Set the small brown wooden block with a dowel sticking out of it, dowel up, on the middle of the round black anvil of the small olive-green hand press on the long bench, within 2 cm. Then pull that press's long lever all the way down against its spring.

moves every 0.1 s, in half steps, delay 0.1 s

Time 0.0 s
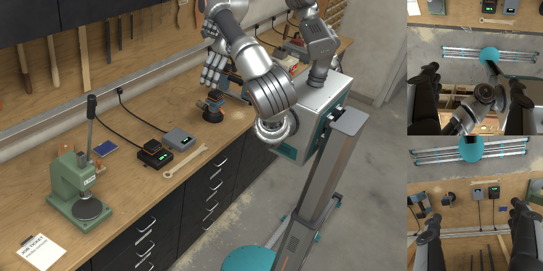C537 R529635614500600500439500421126t500425645i523574647m500574647r477574647e608601636 L529639521500600500561500579126t500576645i523426647m500426647r477426647e551608445

hold
B500501503
B500503511
B500507521
B500510532
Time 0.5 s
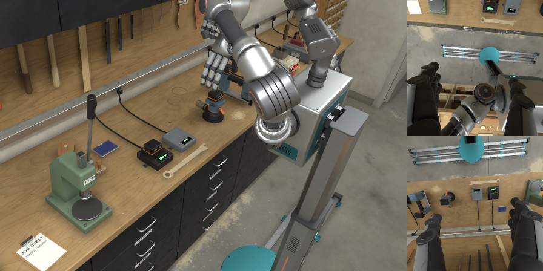C537 R526635610500600500442500419126t500425645i523574647m500574647r477574647e604601634 L529638518500600500558500581126t500576645i523426647m500426647r477426647e554608442

B500514542
B501517551
B502519558
B502521564
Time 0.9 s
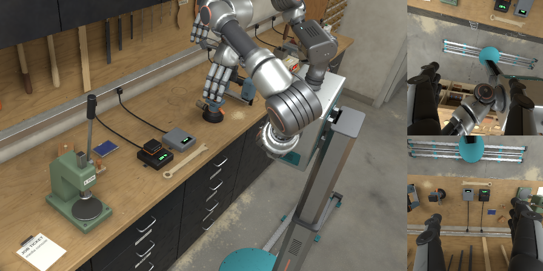C537 R513635588500600500455500411126t500425645i523574647m500574647r477574647e586601624 L529639497500600500545500589126t500576645i523426647m500426647r477426647e566608426

B504523570
B506525574
B507525577
B509525578
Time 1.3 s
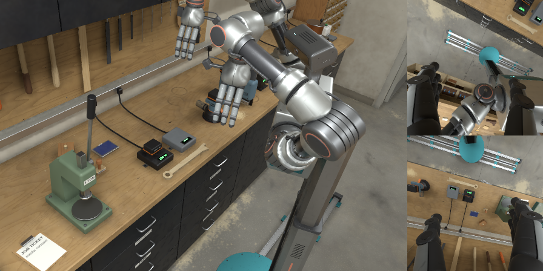C537 R496635548500600500479500402126t500425645i523574647m500574647r477574647e561601605 L536639464500600500521500598126t500576645i523426647m500426647r477426647e586608407

B510524577
B511523575
B512521571
B512519566
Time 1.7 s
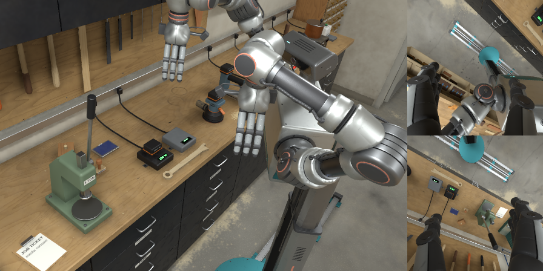C537 R488635511500600500502500400126t500425645i523574647m500574647r477574647e539601581 L546639438500600500498500600126t500576645i523426647m500426647r477426647e608608394

B512516560
B511513553
B509511545
B508508536
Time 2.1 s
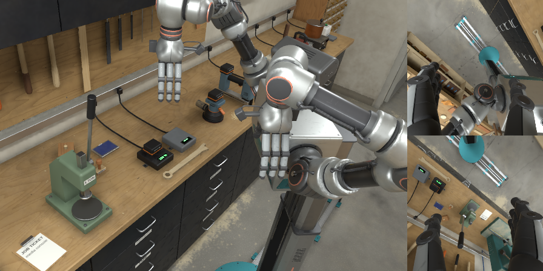C537 R486635486500600500517500401126t500425645i523574647m500574647r477574647e525601562 L554639423500600500483500599126t500576645i523426647m500426647r477426647e625608389

B506505525
B503503515
hold
hold
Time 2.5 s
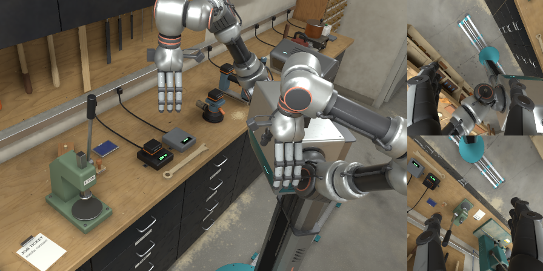C537 R487635481500600500521500402126t500425645i523574647m500574647r477574647e521601555 L557639420500600500479500598126t500576645i523426647m500426647r477426647e630608389

hold
hold
hold
hold
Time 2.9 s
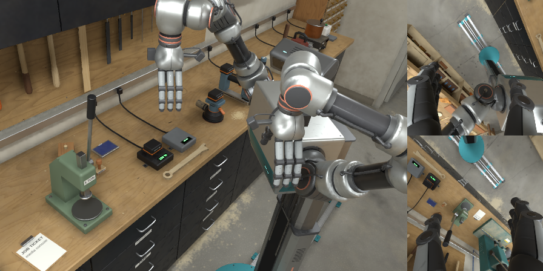C537 R487635481500600500521500402126t500425645i523574647m500574647r477574647e521601556 L557639421500600500479500598126t500576645i523426647m500426647r477426647e630608389

hold
hold
hold
hold
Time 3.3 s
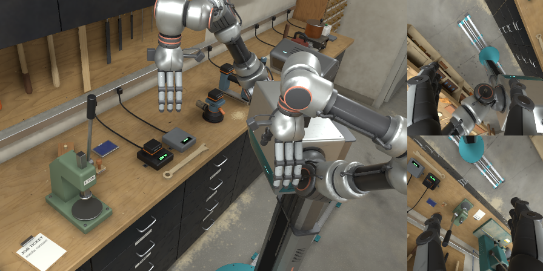C537 R487635481500600500521500402126t500425645i523574647m500574647r477574647e521601556 L557639421500600500479500598126t500576645i523426647m500426647r477426647e630608389

R500508500e500508500 L500508500e500508500
R500520500e500520500 L499520498e500520500
R499530498e500532500 L499530498e500532500
R499540498e500538500 L500540500e500538500
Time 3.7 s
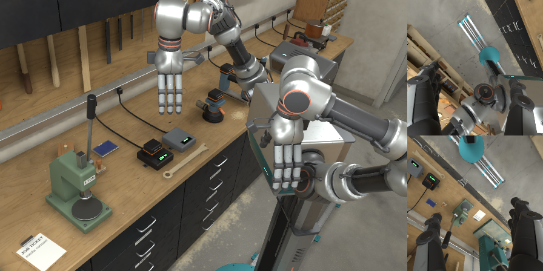C537 R487640481500600500521500402126t500425645i523574647m500574647r477574647e521605556 L557644421500600500479500598126t500576645i523426647m500426647r477426647e629612389

R500550500e498542504 L500550500e501544497
R500550500e496542505 L500550500e501544497
R500544500e498540501 L500544500e501542497
R500540500e500540500 L500540500e500540500
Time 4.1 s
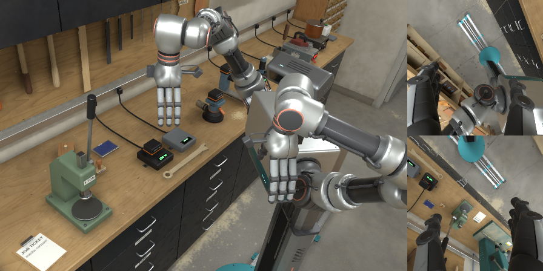C537 R487650481500600500521500402126t500425645i523574647m500574647r477574647e520614556 L557653421500600500479500598126t500576645i523426647m500426647r477426647e630621388

R500540500e500540500 L500540500e500540500
R500536500e500540500 L500536500e500540500
R500538500e500540500 L500538500e500540500
R500542500e500540500 L500540500e500540500
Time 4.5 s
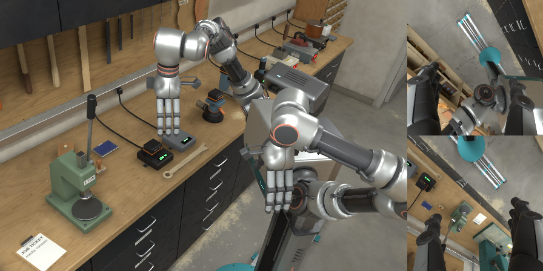C537 R487659481500600500521500402126t500425645i523574647m500574647r477574647e520623557 L557662421500600500479500598126t500576645i523426647m500426647r477426647e630630388

R500542500e500540500 L500542500e500540500
R500538500e500540500 L500540500e500540500
R500538500e500540500 L500538500e500540500
R500538500e502540499 L500536500e498538501
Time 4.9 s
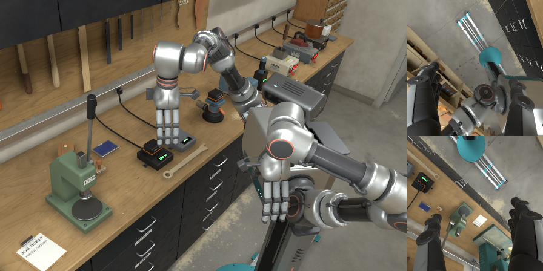C537 R487668481500600500521500402126t500425645i523574647m500574647r477574647e520632557 L557671421500600500479500598126t500576645i523426647m500426647r477426647e630639388

R500540500e500540500 L500540500e500540500
R500538500e500540500 L500540500e500540500
R500538500e500540500 L500538500e500540500
R500536500e503538498 L500534500e499538503
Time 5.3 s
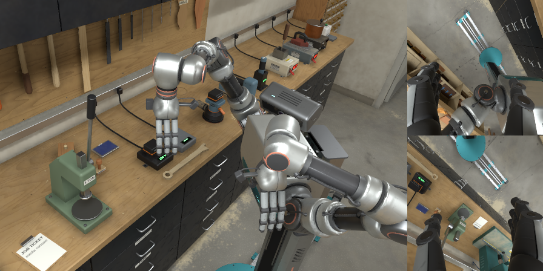C537 R487676481500600500521500402126t500425645i523574647m500574647r477574647e520641556 L557680421500600500479500598126t500576645i523426647m500426647r477426647e630648388

R500526500e506538494 L500526500e499534505
R500514500e502524496 L500516500e500520504
Le501506502
hold
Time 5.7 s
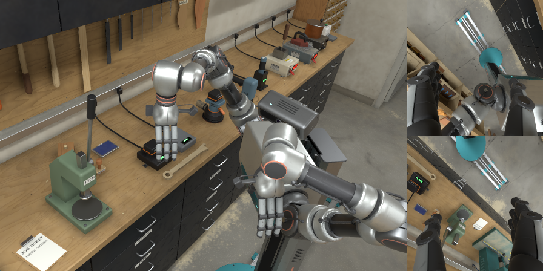C537 R487680481500600500521500402126t500425645i523574647m500574647r477574647e521646556 L557684421500600500479500598126t500576645i523426647m500426647r477426647e630652389

hold
hold
R493510516499500503500t500502500i500498500m500498500r500498500
R483522534499500505500t500505500i500495500m500495500r500495500 L500500500
R471532553498500508500
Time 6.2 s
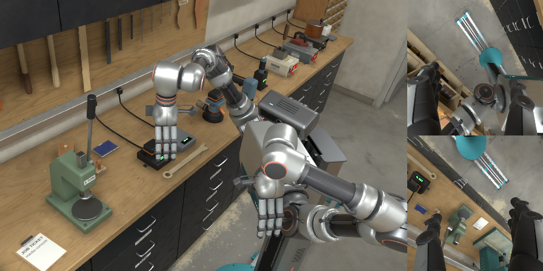C537 R485682484498600500521500402126t500427645i523571647m500571647r477571647e520645561 L557684420500600500479500598126t500576645i523426647m500426647r477426647e630652389

R462538565496498509500t500502500i500499500m500499500r500499500e490500576
R457544575496498512500t500509502i500496501m500496501r500496501e493502584
R456548578497498514500t500501500i500499500m500499500r500499500e491508590
R454550579497498514500t500508502i500495501m500495501r500495501e491514585
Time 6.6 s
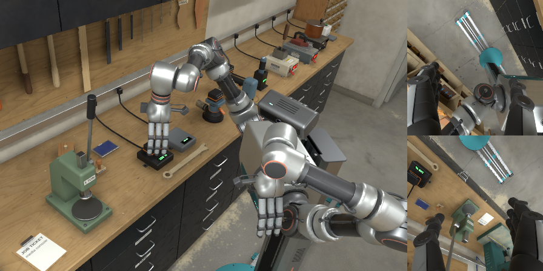C537 R476692500489599497522500402117t500433646i523567647m500567647r477567647e518646579 L557683421500600500479500598126t500576645i523426647m500426647r477426647e630652389

R451550577497500514500t500497498i500501499m500501499r500501499e492518582
R451550577497500514500t500503500i500499500m500499500r500499500e492524580
R451550577497498514500t500496498i500502499m500502499r500502499e495526576
R448550576497498514500t500497499e494530571
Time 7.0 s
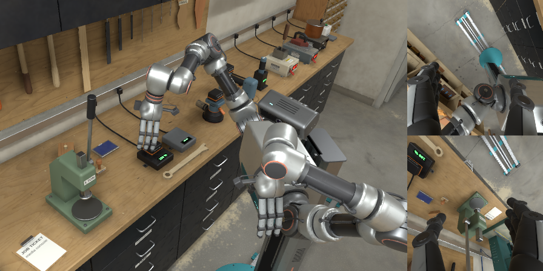C537 R465703518479598494523499403115t500434646i523567647m500567647r477567647e516652597 L557684421500600500479500598126t500576645i523426647m500426647r477426647e630653389

R446550573498500513500e495534569
R445552571497500514500e495536564
R445552571497498514500e496538563
R442552570497498514500e497542560
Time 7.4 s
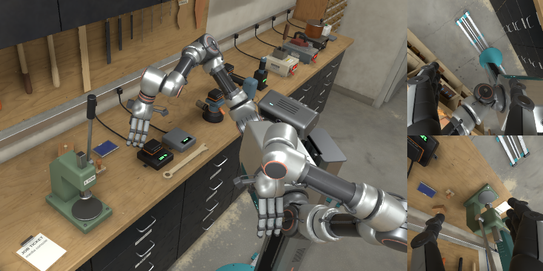C537 R452714534469595492524499403119t500431645i523568647m500568647r477568647e515660612 L557684421500600500479500598126t500576645i523426647m500426647r477426647e630652389

R441552569497500514500e497544556
R440552567497500514500e493550554
R439554565497500514500e487566555
R436554564497500514500e487570552
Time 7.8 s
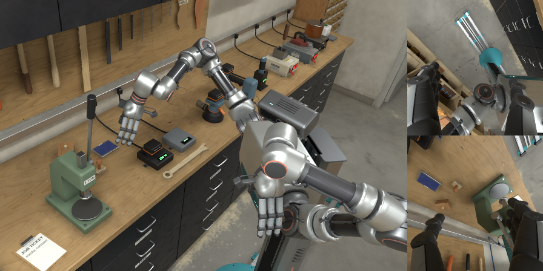C537 R439726549460591489525499403120t500431645i523568647m500568647r477568647e513672624 L557684421500600500479500598126t500576645i523426647m500426647r477426647e630652389

R436554564497498514500e489572547
R435552563497498514500e490572541
R434552561497500514500
R432552558497500514500
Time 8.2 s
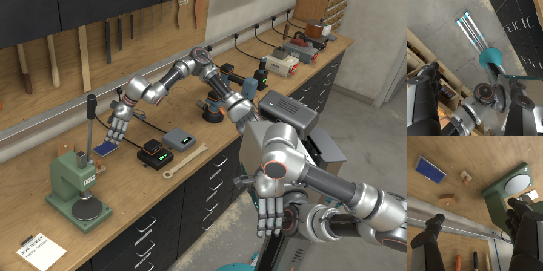C537 R424738563452587486526499403120t500431645i523568647m500568647r477568647e512687633 L557684421500600500479500598126t500576645i523426647m500426647r477426647e630653389

R431552556497500514500e492558521
R429554557498500515500e489558516
R427554556498500515500
R427552554497498514500
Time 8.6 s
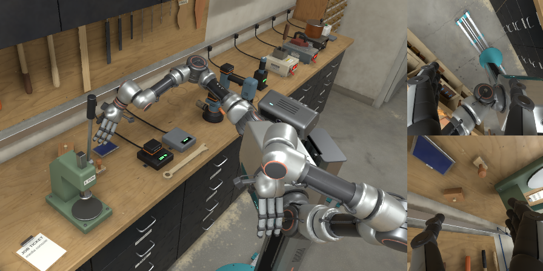C537 R408750576444581484526500404120t500431645i523568647m500568647r477568647e510698637 L557684421500600500479500598126t500576645i523426647m500426647r477426647e630652389

R426552552497498514500
R425552550497500514500
R426552547497500514500
R430548543497500511500
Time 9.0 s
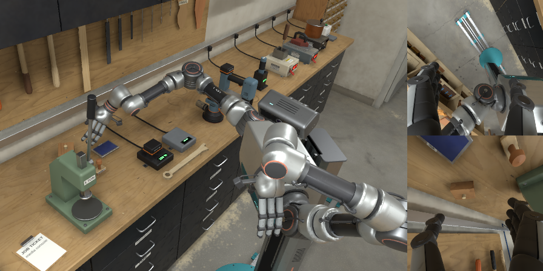C537 R392761587437575482527500404120t500431645i523568647m500568647r477568647e506706635 L557684421500600500479500598126t500576645i523426647m500426647r477426647e630652389

R436542537497500511500
R448530527498500508500
R465520519499500505500e480510479
R482510509499500505500e491500489
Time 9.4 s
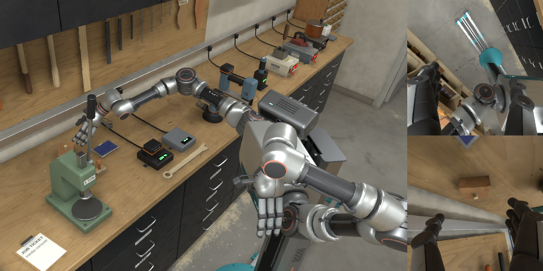C537 R381769594433571480528500404120t500431645i523568647m500568647r477568647e501710630 L557684421500600500479500598126t500576645i523426647m500426647r477426647e630652389

Re499498498
R499498498
hold
R499502498
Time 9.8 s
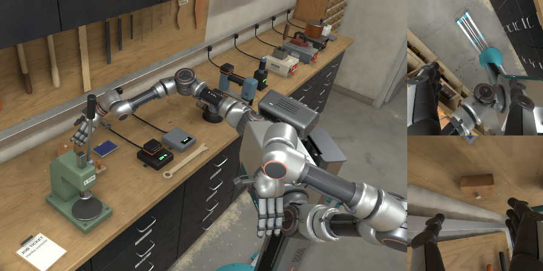C537 R380769594432570480528500404120t500431645i523568647m500568647r477568647e500710630 L557684421500600500479500598126t500576645i523426647m500426647r477426647e630652389

R491512494
R482526490
R474542488
R468552486
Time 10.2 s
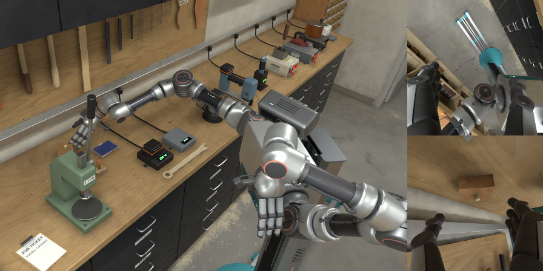C537 R377775592432571480528500404120t500431645i523568647m500568647r477568647e497713626 L557684421500600500479500598126t500576645i523426647m500426647r477426647e630652389

R469558488
R473558491
R480550494
R486540497
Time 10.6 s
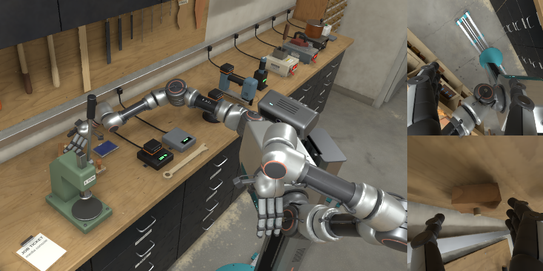C537 R371787590432571480528500404120t500431645i523568647m500568647r477568647e491720618 L557684421500600500479500598126t500576645i523426647m500426647r477426647e630652389

R489526497
R493518497
R497510499
hold
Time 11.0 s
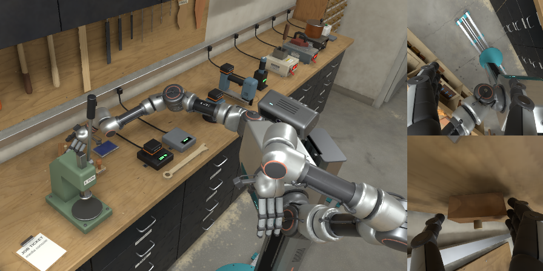C537 R369791590432571480528500404120t500431645i523568647m500568647r477568647e490724615 L557684421500600500479500598126t500576645i523426647m500426647r477426647e630652389

R500500500
hold
Rt500505500i500495500m500495500
Rt500514503i500485503m500485503
Rt500524505i500485503m500485503
Rt500524504i500485502m500485502
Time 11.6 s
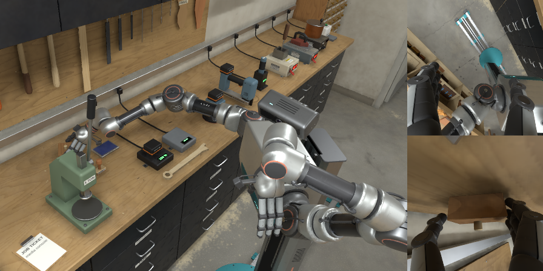C537 R369792590432570480528500404098t500441647i523557649m500557649r477568647e490724615 L557684421500600500479500598126t500576645i523426647m500426647r477426647e630652389

Rt500524502i500485501m500485501
Rt500524501i500485501m500485501
Rt500524500i500485501m500485501
hold
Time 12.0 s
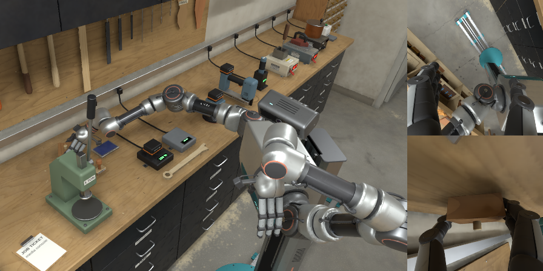C537 R369791590432570480528500404085t500452650i523554649m500554649r477568647e490724615 L557684421500600500479500598126t500576645i523426647m500426647r477426647e630652389

Rt500524499
Rt500525499
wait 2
R501480502
R504456502500498500500e505470511 Le501500502
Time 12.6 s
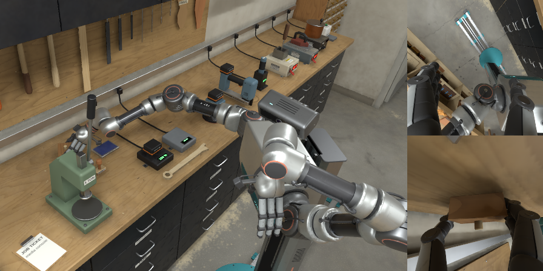C537 R369789590432570480528500404085t500454650i523555649m500556649r477568647e490723615 L557684421500600500479500598126t500576645i523426647m500426647r477426647e630652389

R505432501
R513414499500498500500
R525408487500494500500
R538414470499492498500
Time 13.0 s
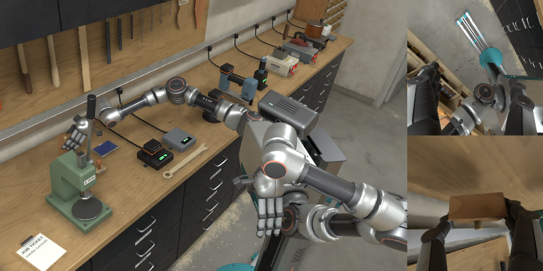C537 R373771588433571478531500405085t500454650i523555649m500556649r477568647e494713621 L557684421500600500479500598126t500576645i523426647m500426647r477426647e630652389

R554440451499490498500e529458536
R568468435500488500500e529468536
R575490427500488500500
R575500424500488500500
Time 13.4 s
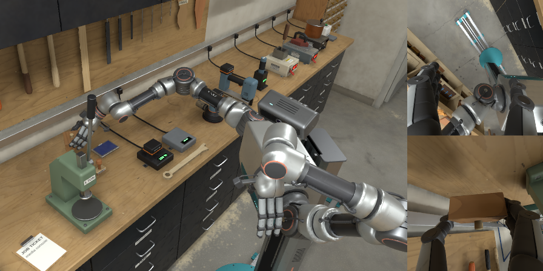C537 R386764576434571474538501407085t500454650i523555649m500556649r477568647e500707629 L557684421500600500479500598126t500576645i523426647m500426647r477426647e630652389

R574504422498488501500
R574504422497488499500
R575504424499488498500e508500509
R574502422500486500500e506496506
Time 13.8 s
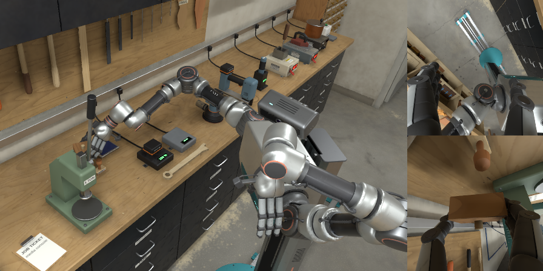C537 R402765559437571468545501411085t500454650i523555649m500556649r477568647e503708633 L557684421500600500479500598126t500576645i523426647m500426647r477426647e630652389

R574502422500486500500
R575504424499488498500
R574504425499488498500
R574504425499488498500
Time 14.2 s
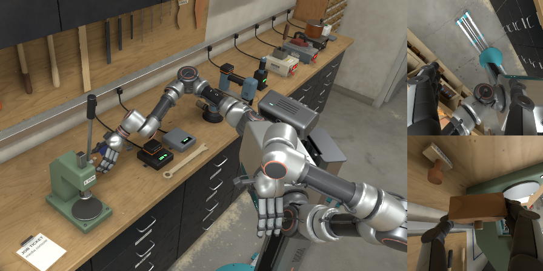C537 R419766542440571463553501415085t500454650i523555649m500556649r477568647e502709632 L557684421500600500479500598126t500576645i523426647m500426647r477426647e630652389

R573504423497488499500
R571506424498488501500e483504480
R562518432500488500500e480504475
R546532441500490500500
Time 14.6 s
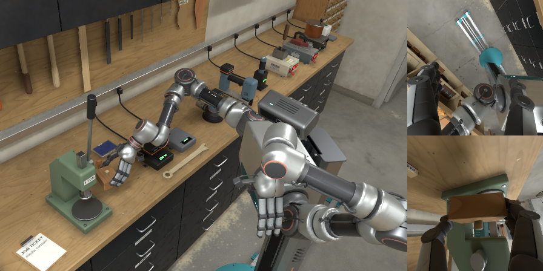C537 R434768525443570457560500420085t500454650i523555649m500556649r477568647e499710628 L557684421500600500479500598126t500576645i523426647m500426647r477426647e630652389

R524538459
R507536477499498498500
R499522491
hold
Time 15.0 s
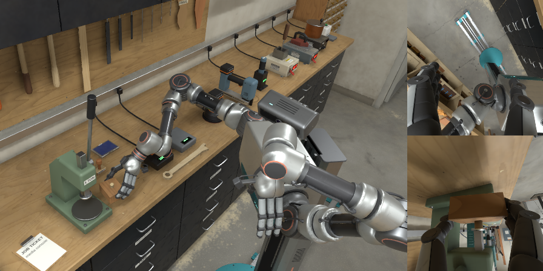C537 R437775519444571456562500422085t500454650i523555649m500556649r477568647e495715624 L557684421500600500479500598126t500576645i523426647m500426647r477426647e630652389

hold
hold
hold
R489502493
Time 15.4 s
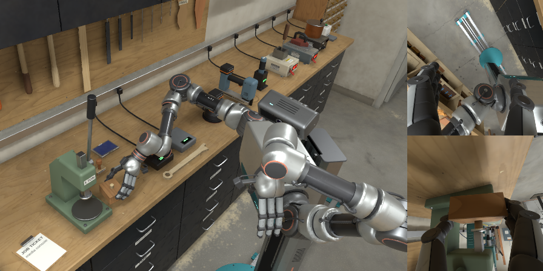C537 R437775519445571456562500422085t500454650i523555649m500556649r477568647e495715624 L557684421500600500479500598126t500576645i523426647m500426647r477426647e630652389

R476504484
R465508472
R456510466
R452508464
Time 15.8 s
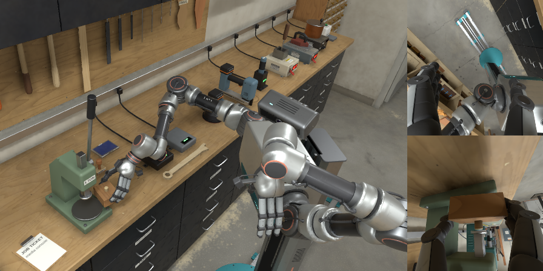C537 R430777513445571456562500422085t500454650i523555649m500556649r477568647e491715617 L557684421500600500479500598126t500576645i523426647m500426647r477426647e630652389

R452504464
R455502464e479496454
R459502467e482492455
R468506475
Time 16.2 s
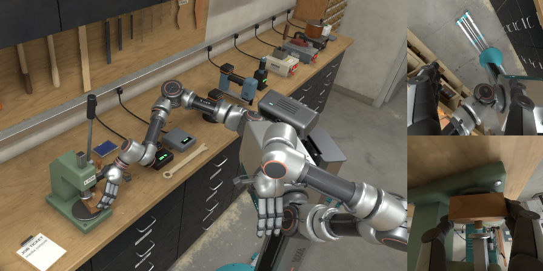C537 R419778505445571456562500422085t500454650i523555649m500556649r477568647e486714606 L557684421500600500479500598126t500576645i523426647m500426647r477426647e630652389

R482510485
R491508494
R497508499
hold
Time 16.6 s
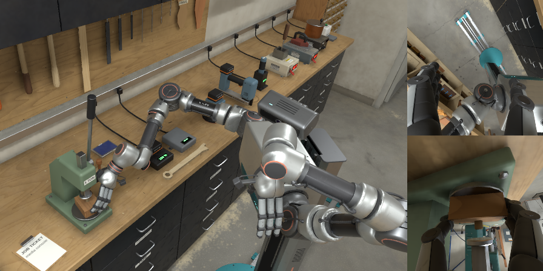C537 R416780503445571456562500422085t500454650i523555649m500556649r477568647e485716603 L557684421500600500479500598126t500576645i523426647m500426647r477426647e630653389

hold
hold
hold
Rt500483496i500503501m500503501
Rt500482495i500502501m500502501
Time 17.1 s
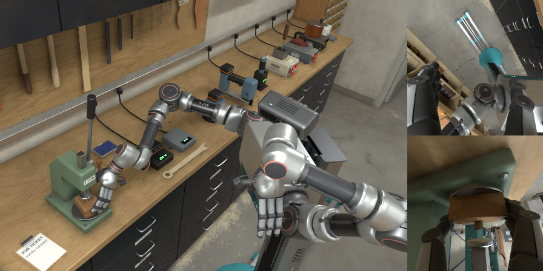C537 R416780503444571456562500422086t500453650i523556649m500557649r477568647e485716603 L557684421500600500479500598126t500576645i523426647m500426647r477426647e630653389

Rt500480495i500501501m500501501
Rt500482494i500505500m500505500
Rt500492497i500510498m500509498
Rt500499499i500512497m500512497
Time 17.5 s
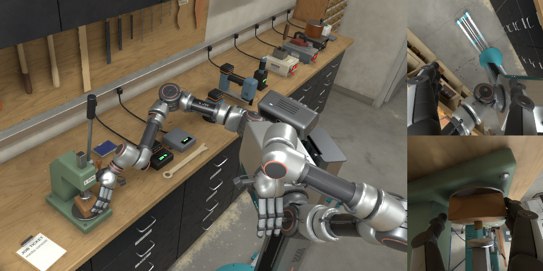C537 R416780504445571456562500422112t500433645i523561650m500562650r477568647e485716603 L557684421500600500479500598126t500576645i523426647m500426647r477426647e630653389

Rt500503500
hold
Rm500502499
hold
hold
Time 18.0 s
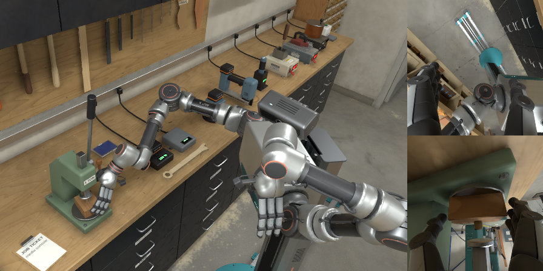C537 R416780503445571456562500422117t500436645i523570647m500570647r477568647e485716603 L557684421500600500479500598126t500576645i523426647m500426647r477426647e630653389

hold
R514500508i500499499m500498499r500497500
R529498517i500497499m500496500r500495500
R545494529i500496499m500496500
R559488539499500503500i500496500m500495500
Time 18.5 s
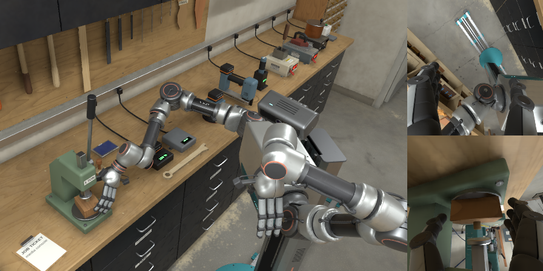C537 R424779508444570456562500422114t500435645i523566646m500567647r477563647e487716609 L557684421500600500479500598126t500576645i523426647m500426647r477426647e630653389

R565474549496498505500t500500501i500499500m500499500
R563458553494496509500t500507502i500497501m500497501r500496501
R551436546491494512500t500500501i500499500m500499500r500499500
R536420537489492516500t500505502i500496501m500496501r500497501e547482570
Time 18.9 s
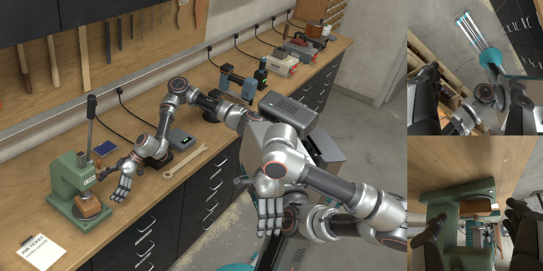C537 R437768519440563450564501424108t500437646i523564647m500563647r477561647e496717625 L557684421500600500479500598126t500576645i523426647m500426647r477426647e630653389

R520410525487490517500t500497499i500499500m500500499r500502500
R507406515488490519500t500501500i500499500m500500499r500499500
R499404510486490520500t500497498r500502499
R495404510486490520500t500498499
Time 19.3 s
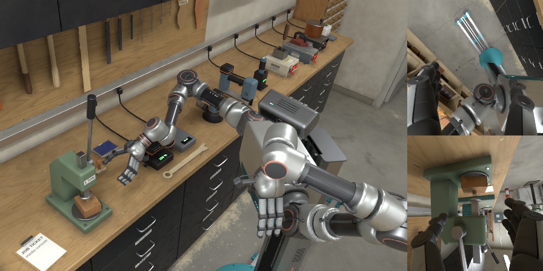C537 R438749521436550442569503428108t500437646i523563647m500563646r477561647e505713635 L557684421500600500479500598126t500576645i523426647m500426647r477426647e630652389

R496404512486490520500
R497402511486490520500r500501500
R496402509486490520500
R495404510485490518500e522486517
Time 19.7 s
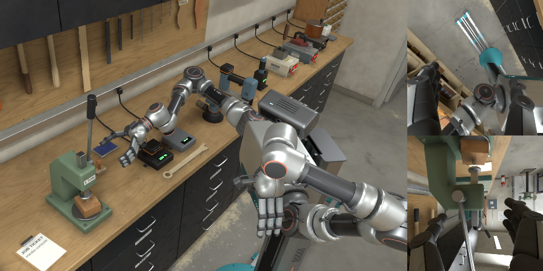C537 R437727524435534432574507433110t500436645i523562647m500563646r477563647e510711641 L557684421500600500479500598126t500576645i523426647m500426647r477426647e630652389

R495404508485492518500e518486515
R494404506486492520500e512490509
R494402501488492519500e507486503
R493402500487492517500e502480496
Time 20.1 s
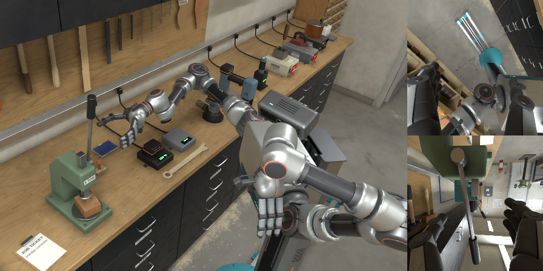C537 R436705525436518426576511437110t500436645i523562647m500563646r477563647e513707643 L557684421500600500479500598126t500576645i523426647m500426647r477426647e630652389

R492402495489492516500e499478494
R491406494490492515500
R490412492491494512500
R491422494492496510500
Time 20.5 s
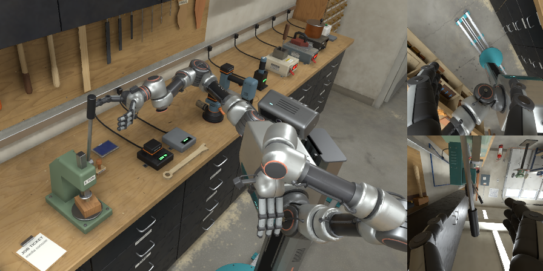C537 R434684523439506421579515440110t500436645i523562647m500563646r477563647e513701641 L557684421500600500479500598126t500576645i523426647m500426647r477426647e630652389

R493438492494496509500
R494458494495498508500
R496478498
hold
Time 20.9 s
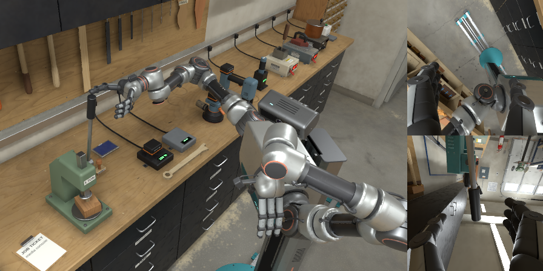C537 R433674522440500420579517441110t500436645i523562647m500563646r477563647e511698639 L557684421500600500479500598126t500576645i523426647m500426647r477426647e630652389

hold
hold
R496500493t500506500i500496499m500493500r500494500
R490500487t500512500i500490499m500488500r500489500
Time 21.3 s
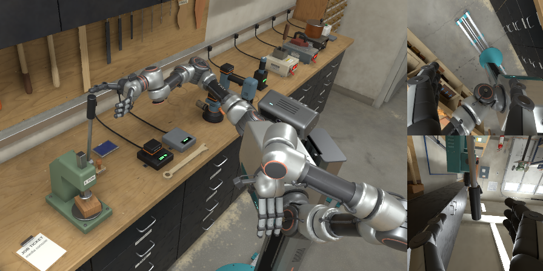C537 R433674522440500420579517441108t500436645i523562647m500562646r477562647e511698638 L557684421500600500479500598126t500576645i523426647m500426647r477426647e630652389

R483500480i500489500m500487500r500488500
R482500474t500508500i500488500m500487500r500488500
R480500470t500505500i500487500m500487500r500488500
R478500471t500505500i500488500m500487500r500488500
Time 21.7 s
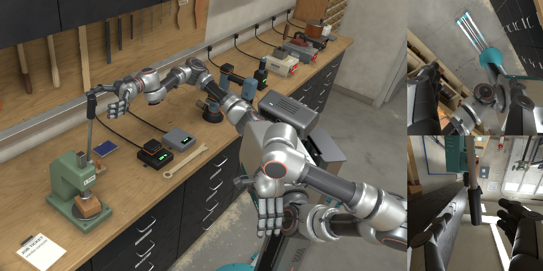C537 R429674516440500420579517441082t500447645i523547646m500546646r477547647e506698633 L557684421500600500479500598126t500576645i523426647m500426647r477426647e630652389

R478500471t500506500i500488500m500488500r500488500
R480500470t500508500i500488500m500488500r500488500
R482500474t500510500i500488500m500488500r500488500
R483500475t500510500i500488500m500488500r500488500
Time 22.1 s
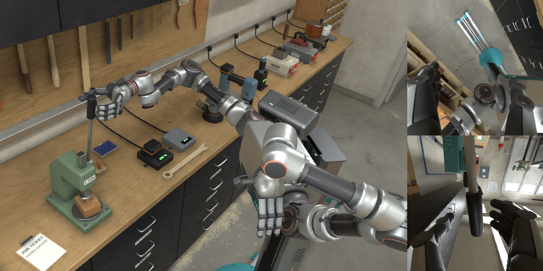C537 R424674509440500420579517441057t500455645i523532647m500530646r477532647e501698627 L557684421500600500479500598126t500576645i523426647m500426647r477426647e630652389

R485500479t500510500i500488500m500488500r500488500
R488500484t500511500i500488500m500488500r500488500
R493500488t500512500i500489500m500490500r500489500
R494500494t500512500i500495500m500495500r500495500
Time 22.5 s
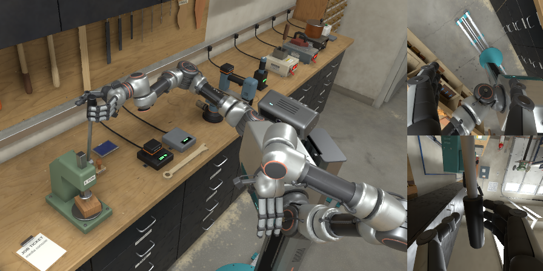C537 R421674506440500420579517441035t500465645i523520647m500518646r477520647e498698623 L557684421500600500479500598126t500576645i523426647m500426647r477426647e630652389

R496500498t500513500i500495500m500497500r500495500
Rt500513500
R503500498t500503499i500498500
R505502497501500502500t500509496i500494498m500494498r500494498
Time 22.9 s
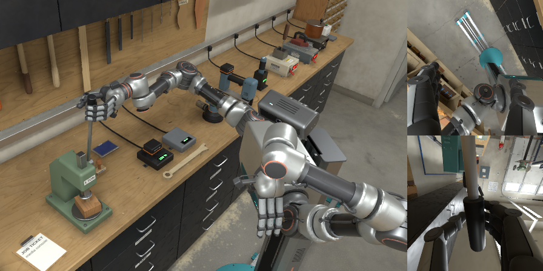C537 R421674506440500420579517441020t500478645i523515647m500515646r477515647e498698623 L557684421500600500479500598126t500576645i523426647m500426647r477426647e630652389

R509502492503500505500t500505500i500499500m500499500r500499500
R516504488504500507500t500506498i500498499m500498499r500498499
R528508481509500511500t500511497i500495499m500496499r500495499
R539512472512500516500t500516493i500492497m500493497r500492497
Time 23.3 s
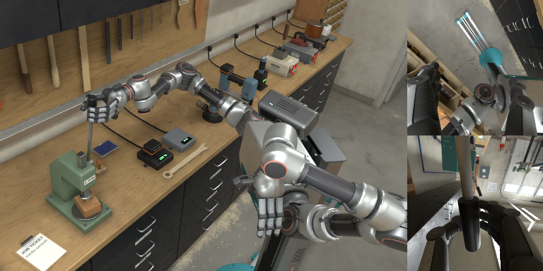C537 R426675502440500420577526442009t500485643i523511645m500511645r477511645e498699622 L557684421500600500479500598126t500576645i523426647m500426647r477426647e630652389

R550520463515500521500t500512495i500494498m500495498r500494498
R560526456517500525500t500496503i500506502m500505502r500506502
R565534456521500527500t500491505
R566542455522498529500t500490505
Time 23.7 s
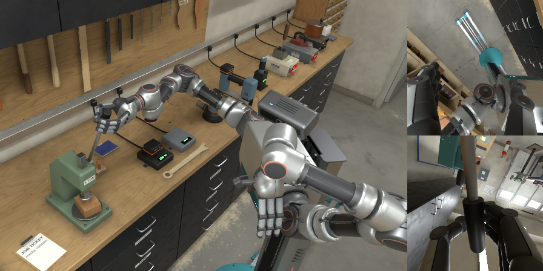C537 R437681494440500420571546446008t500486644i523512646m500512646r477512646e495700620 L557684421500600500479500598126t500576645i523426647m500426647r477426647e630652389

R565550453522498529500t500493504
R561554454523500530500t500496502i500501500r500501500e484504474
R556560457521500531500e484506474
R554564458520500530500t500501500
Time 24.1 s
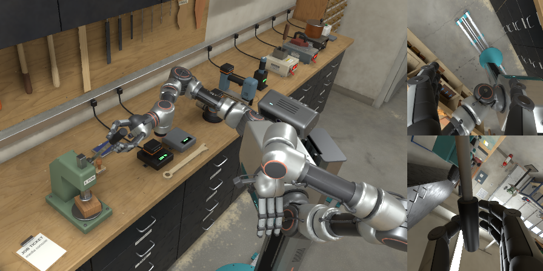C537 R450693484440500420558569457018t500478647i523515647m500514647r477515647e492702615 L557684421500600500479500598126t500576645i523426647m500426647r477426647e630652389

R550570463522500529500t500503499
R546574468523500530500
R541578471523498530500t500505498
R539584472522498529500t500507498
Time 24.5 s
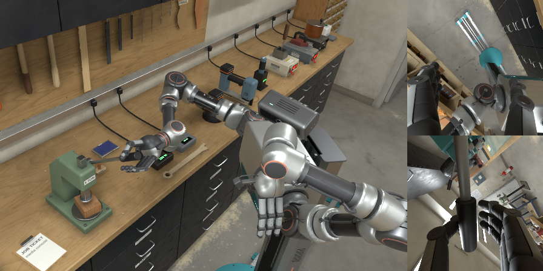C537 R460708477440500420539587470022t500475647i523515647m500514647r477515647e488706607 L557684421500600500479500598126t500576645i523426647m500426647r477426647e630652389

R536590474522500529500t500511497e482524462
R530594477522500529500t500513496
R524594481522500529500t500515495
R518592487521500527500t500515495
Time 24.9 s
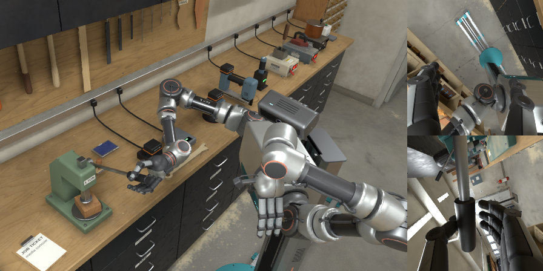C537 R466727472440500420518597486021t500476646i523515647m500514647r477515647e484711599 L557684421500600500479500598126t500576645i523426647m500426647r477426647e630652389

R514588492520500525500t500516495e490532471
R509584495519500524500t500516495e492528475
R504574500515500521500t500516495e493524481
R501566502514500519500t500515495e495524484
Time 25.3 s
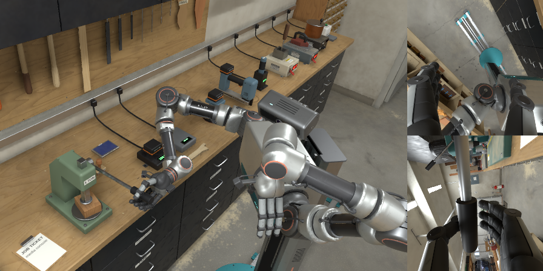C537 R468743470440500420500600499016t500481645i523515647m500514647r477515647e482717594 L557684421500600500479500598126t500576645i523426647m500426647r477426647e630652389

R499556503512500516500t500514495
R499548503510500513500
R499538505508500509500t500513496
R499536505506500506500
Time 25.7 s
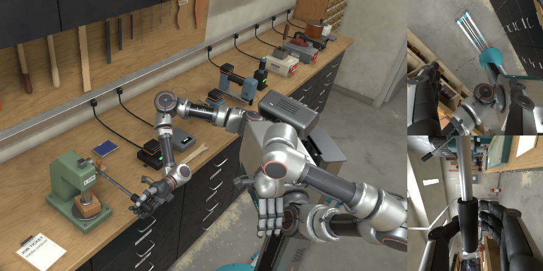C537 R468750471441499420489599507018t500479646i523515647m500514647r477515647e482719592 L557684421500600500479500598126t500576645i523426647m500426647r477426647e630652389

Rt500517494
R499526503t500521493
Rt500523492
Rt500525491
Ri500502500m500502500r500502500
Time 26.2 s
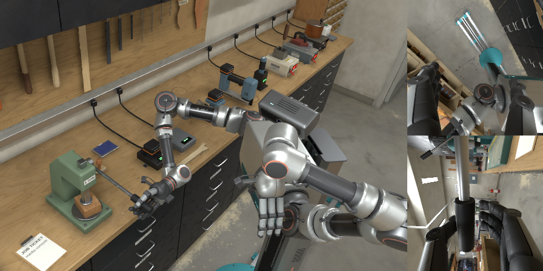C537 R468751471441500420489599508022t500475647i523515647m500514647r477515647e482720592 L557684421500600500479500598126t500576645i523426647m500426647r477426647e630652389

R500514500498500497500t500520492i500507500m500508500r500508500
R502498499495500491500t500514493i500513500m500513500r500513500
R502472499489502486500t500506494i500517500m500517500r500517500
R503446501483502480500t500496496i500519500m500519500r500518500e502484515
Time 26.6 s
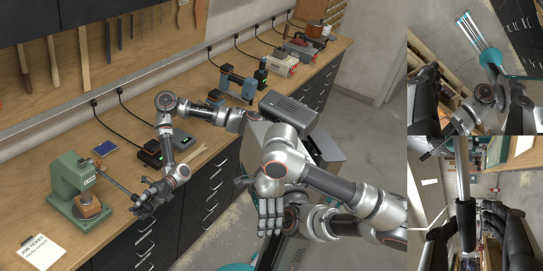C537 R468748470440501420496600505027t500481643i523526647m500526647r477526647e482719593 L557684421500600500479500598126t500576645i523426647m500426647r477426647e630652389

R499422505478500476500t500485499i500517500m500517500r500517500e507474524
R495408508476500472500t500481501e509466527
R488406512477500470500t500481501
R482408513477500470500t500484501
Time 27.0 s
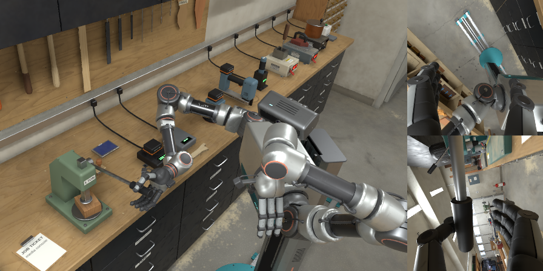C537 R467729472441501420517598488061t500464643i523542647m500542647r477542647e484712599 L557683421500600500479500598126t500576645i523426647m500426647r477426647e630653389

R477412516477502470500t500488500
R472412519477502470500t500491500m500501500
R468416524477500470500e517474536
R463420527477500470500t500498501e518476541
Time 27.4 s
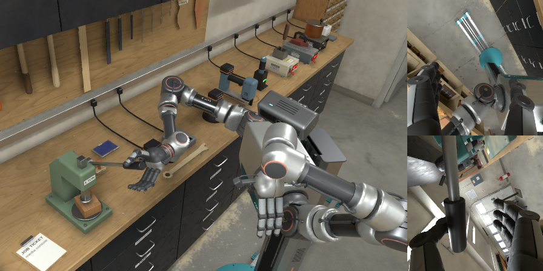C537 R461710476440501420539588472074t500451643i523542647m500543647r477543647e488706606 L557683421500600500479500598126t500576645i523426647m500426647r477426647e630653389

R458422530477500470500t500500501e518482538
R454426535477500470500t500502501e519488535
R448432538478500471500t500504501e519490535
R447438539478500471500t500505501e519488531
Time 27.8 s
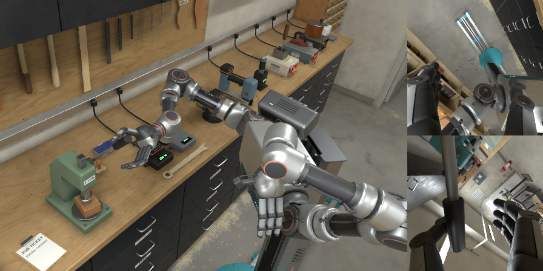C537 R451693484441501420558570458075t500450644i523543647m500543647r477543647e492702614 L557684421500600500479500598126t500576645i523426647m500426647r477426647e630652389

R443442541477502470500t500505501
R438444545477502470500t500505501
R438454545478500471500
R442462543480500475500t500503501
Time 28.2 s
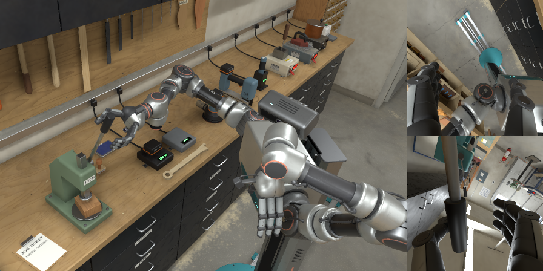C537 R436680494441500419573543447070t500455645i523543647m500543647r477543647e496700620 L557684421500600500479500598126t500576645i523426647m500426647r477426647e630652389

R448470538482502478500t500503500
R455478534486502481500
R461484528488500484500
R466488525489500486500
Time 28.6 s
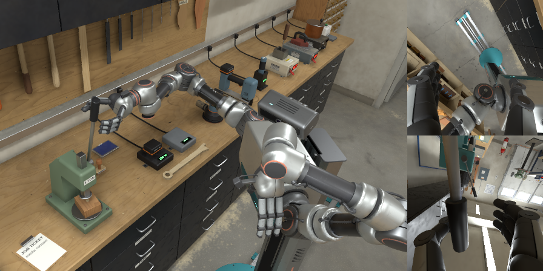C537 R427676501441500420577528443069t500457645i523543647m500543647r477543647e497699622 L557684421500600500479500598126t500576645i523426647m500426647r477426647e630652389

R476490526491502489500t500501500
R485492530494502490500t500499500
R500496538495500491500
R514498546497500495500
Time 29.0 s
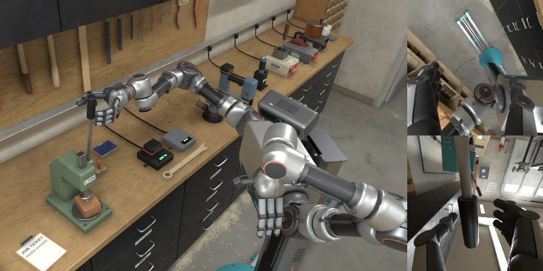C537 R424674508440500420579518441068t500457645i523543647m500543647r477543647e500698626 L557684421500600500479500598126t500576645i523426647m500426647r477426647e630652389

R530498557
R545500566499500498500t500499500
R551500569
R549500566
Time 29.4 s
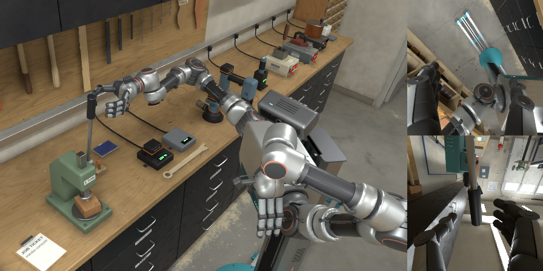C537 R433674522440500420579517441069t500456645i523543647m500543647r477543647e511698638 L557684421500600500479500598126t500576645i523426647m500426647r477426647e630652389

R540500555
R529500541
R516500523
hold
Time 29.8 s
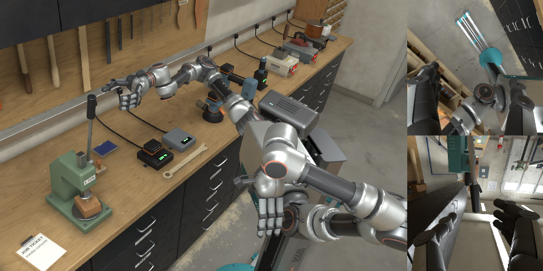C537 R440674531440500420579517441069t500456645i523543647m500543647r477543647e520699646 L557684421500600500479500598126t500576645i523426647m500426647r477426647e630652389

hold
hold
R500500500
hold
hold
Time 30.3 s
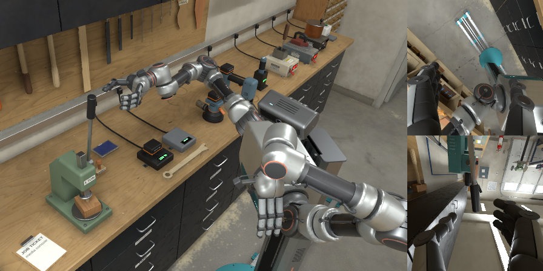C537 R440674531440500420579517441069t500456645i523543647m500543647r477543647e520699646 L557684421500600500479500598126t500576645i523426647m500426647r477426647e630652389

hold
hold
hold
hold
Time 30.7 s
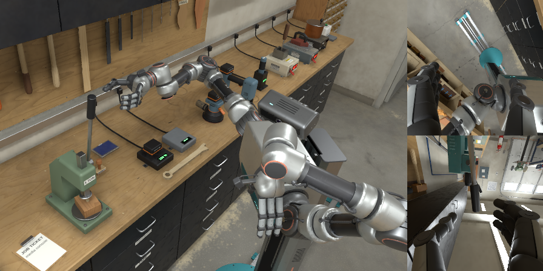C537 R440674531440500420579517441069t500456645i523543647m500543647r477543647e520699646 L557684421500600500479500598126t500576645i523426647m500426647r477426647e630652389

hold
hold
hold
hold
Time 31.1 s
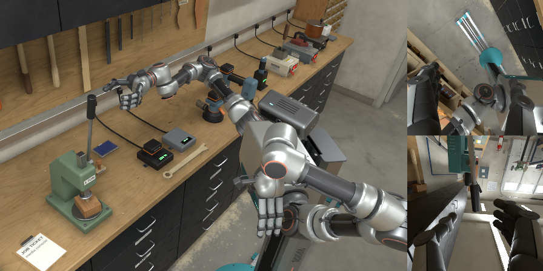C537 R440674531440500420579517441069t500456645i523543647m500543647r477543647e520699646 L557684421500600500479500598126t500576645i523426647m500426647r477426647e630652389

done
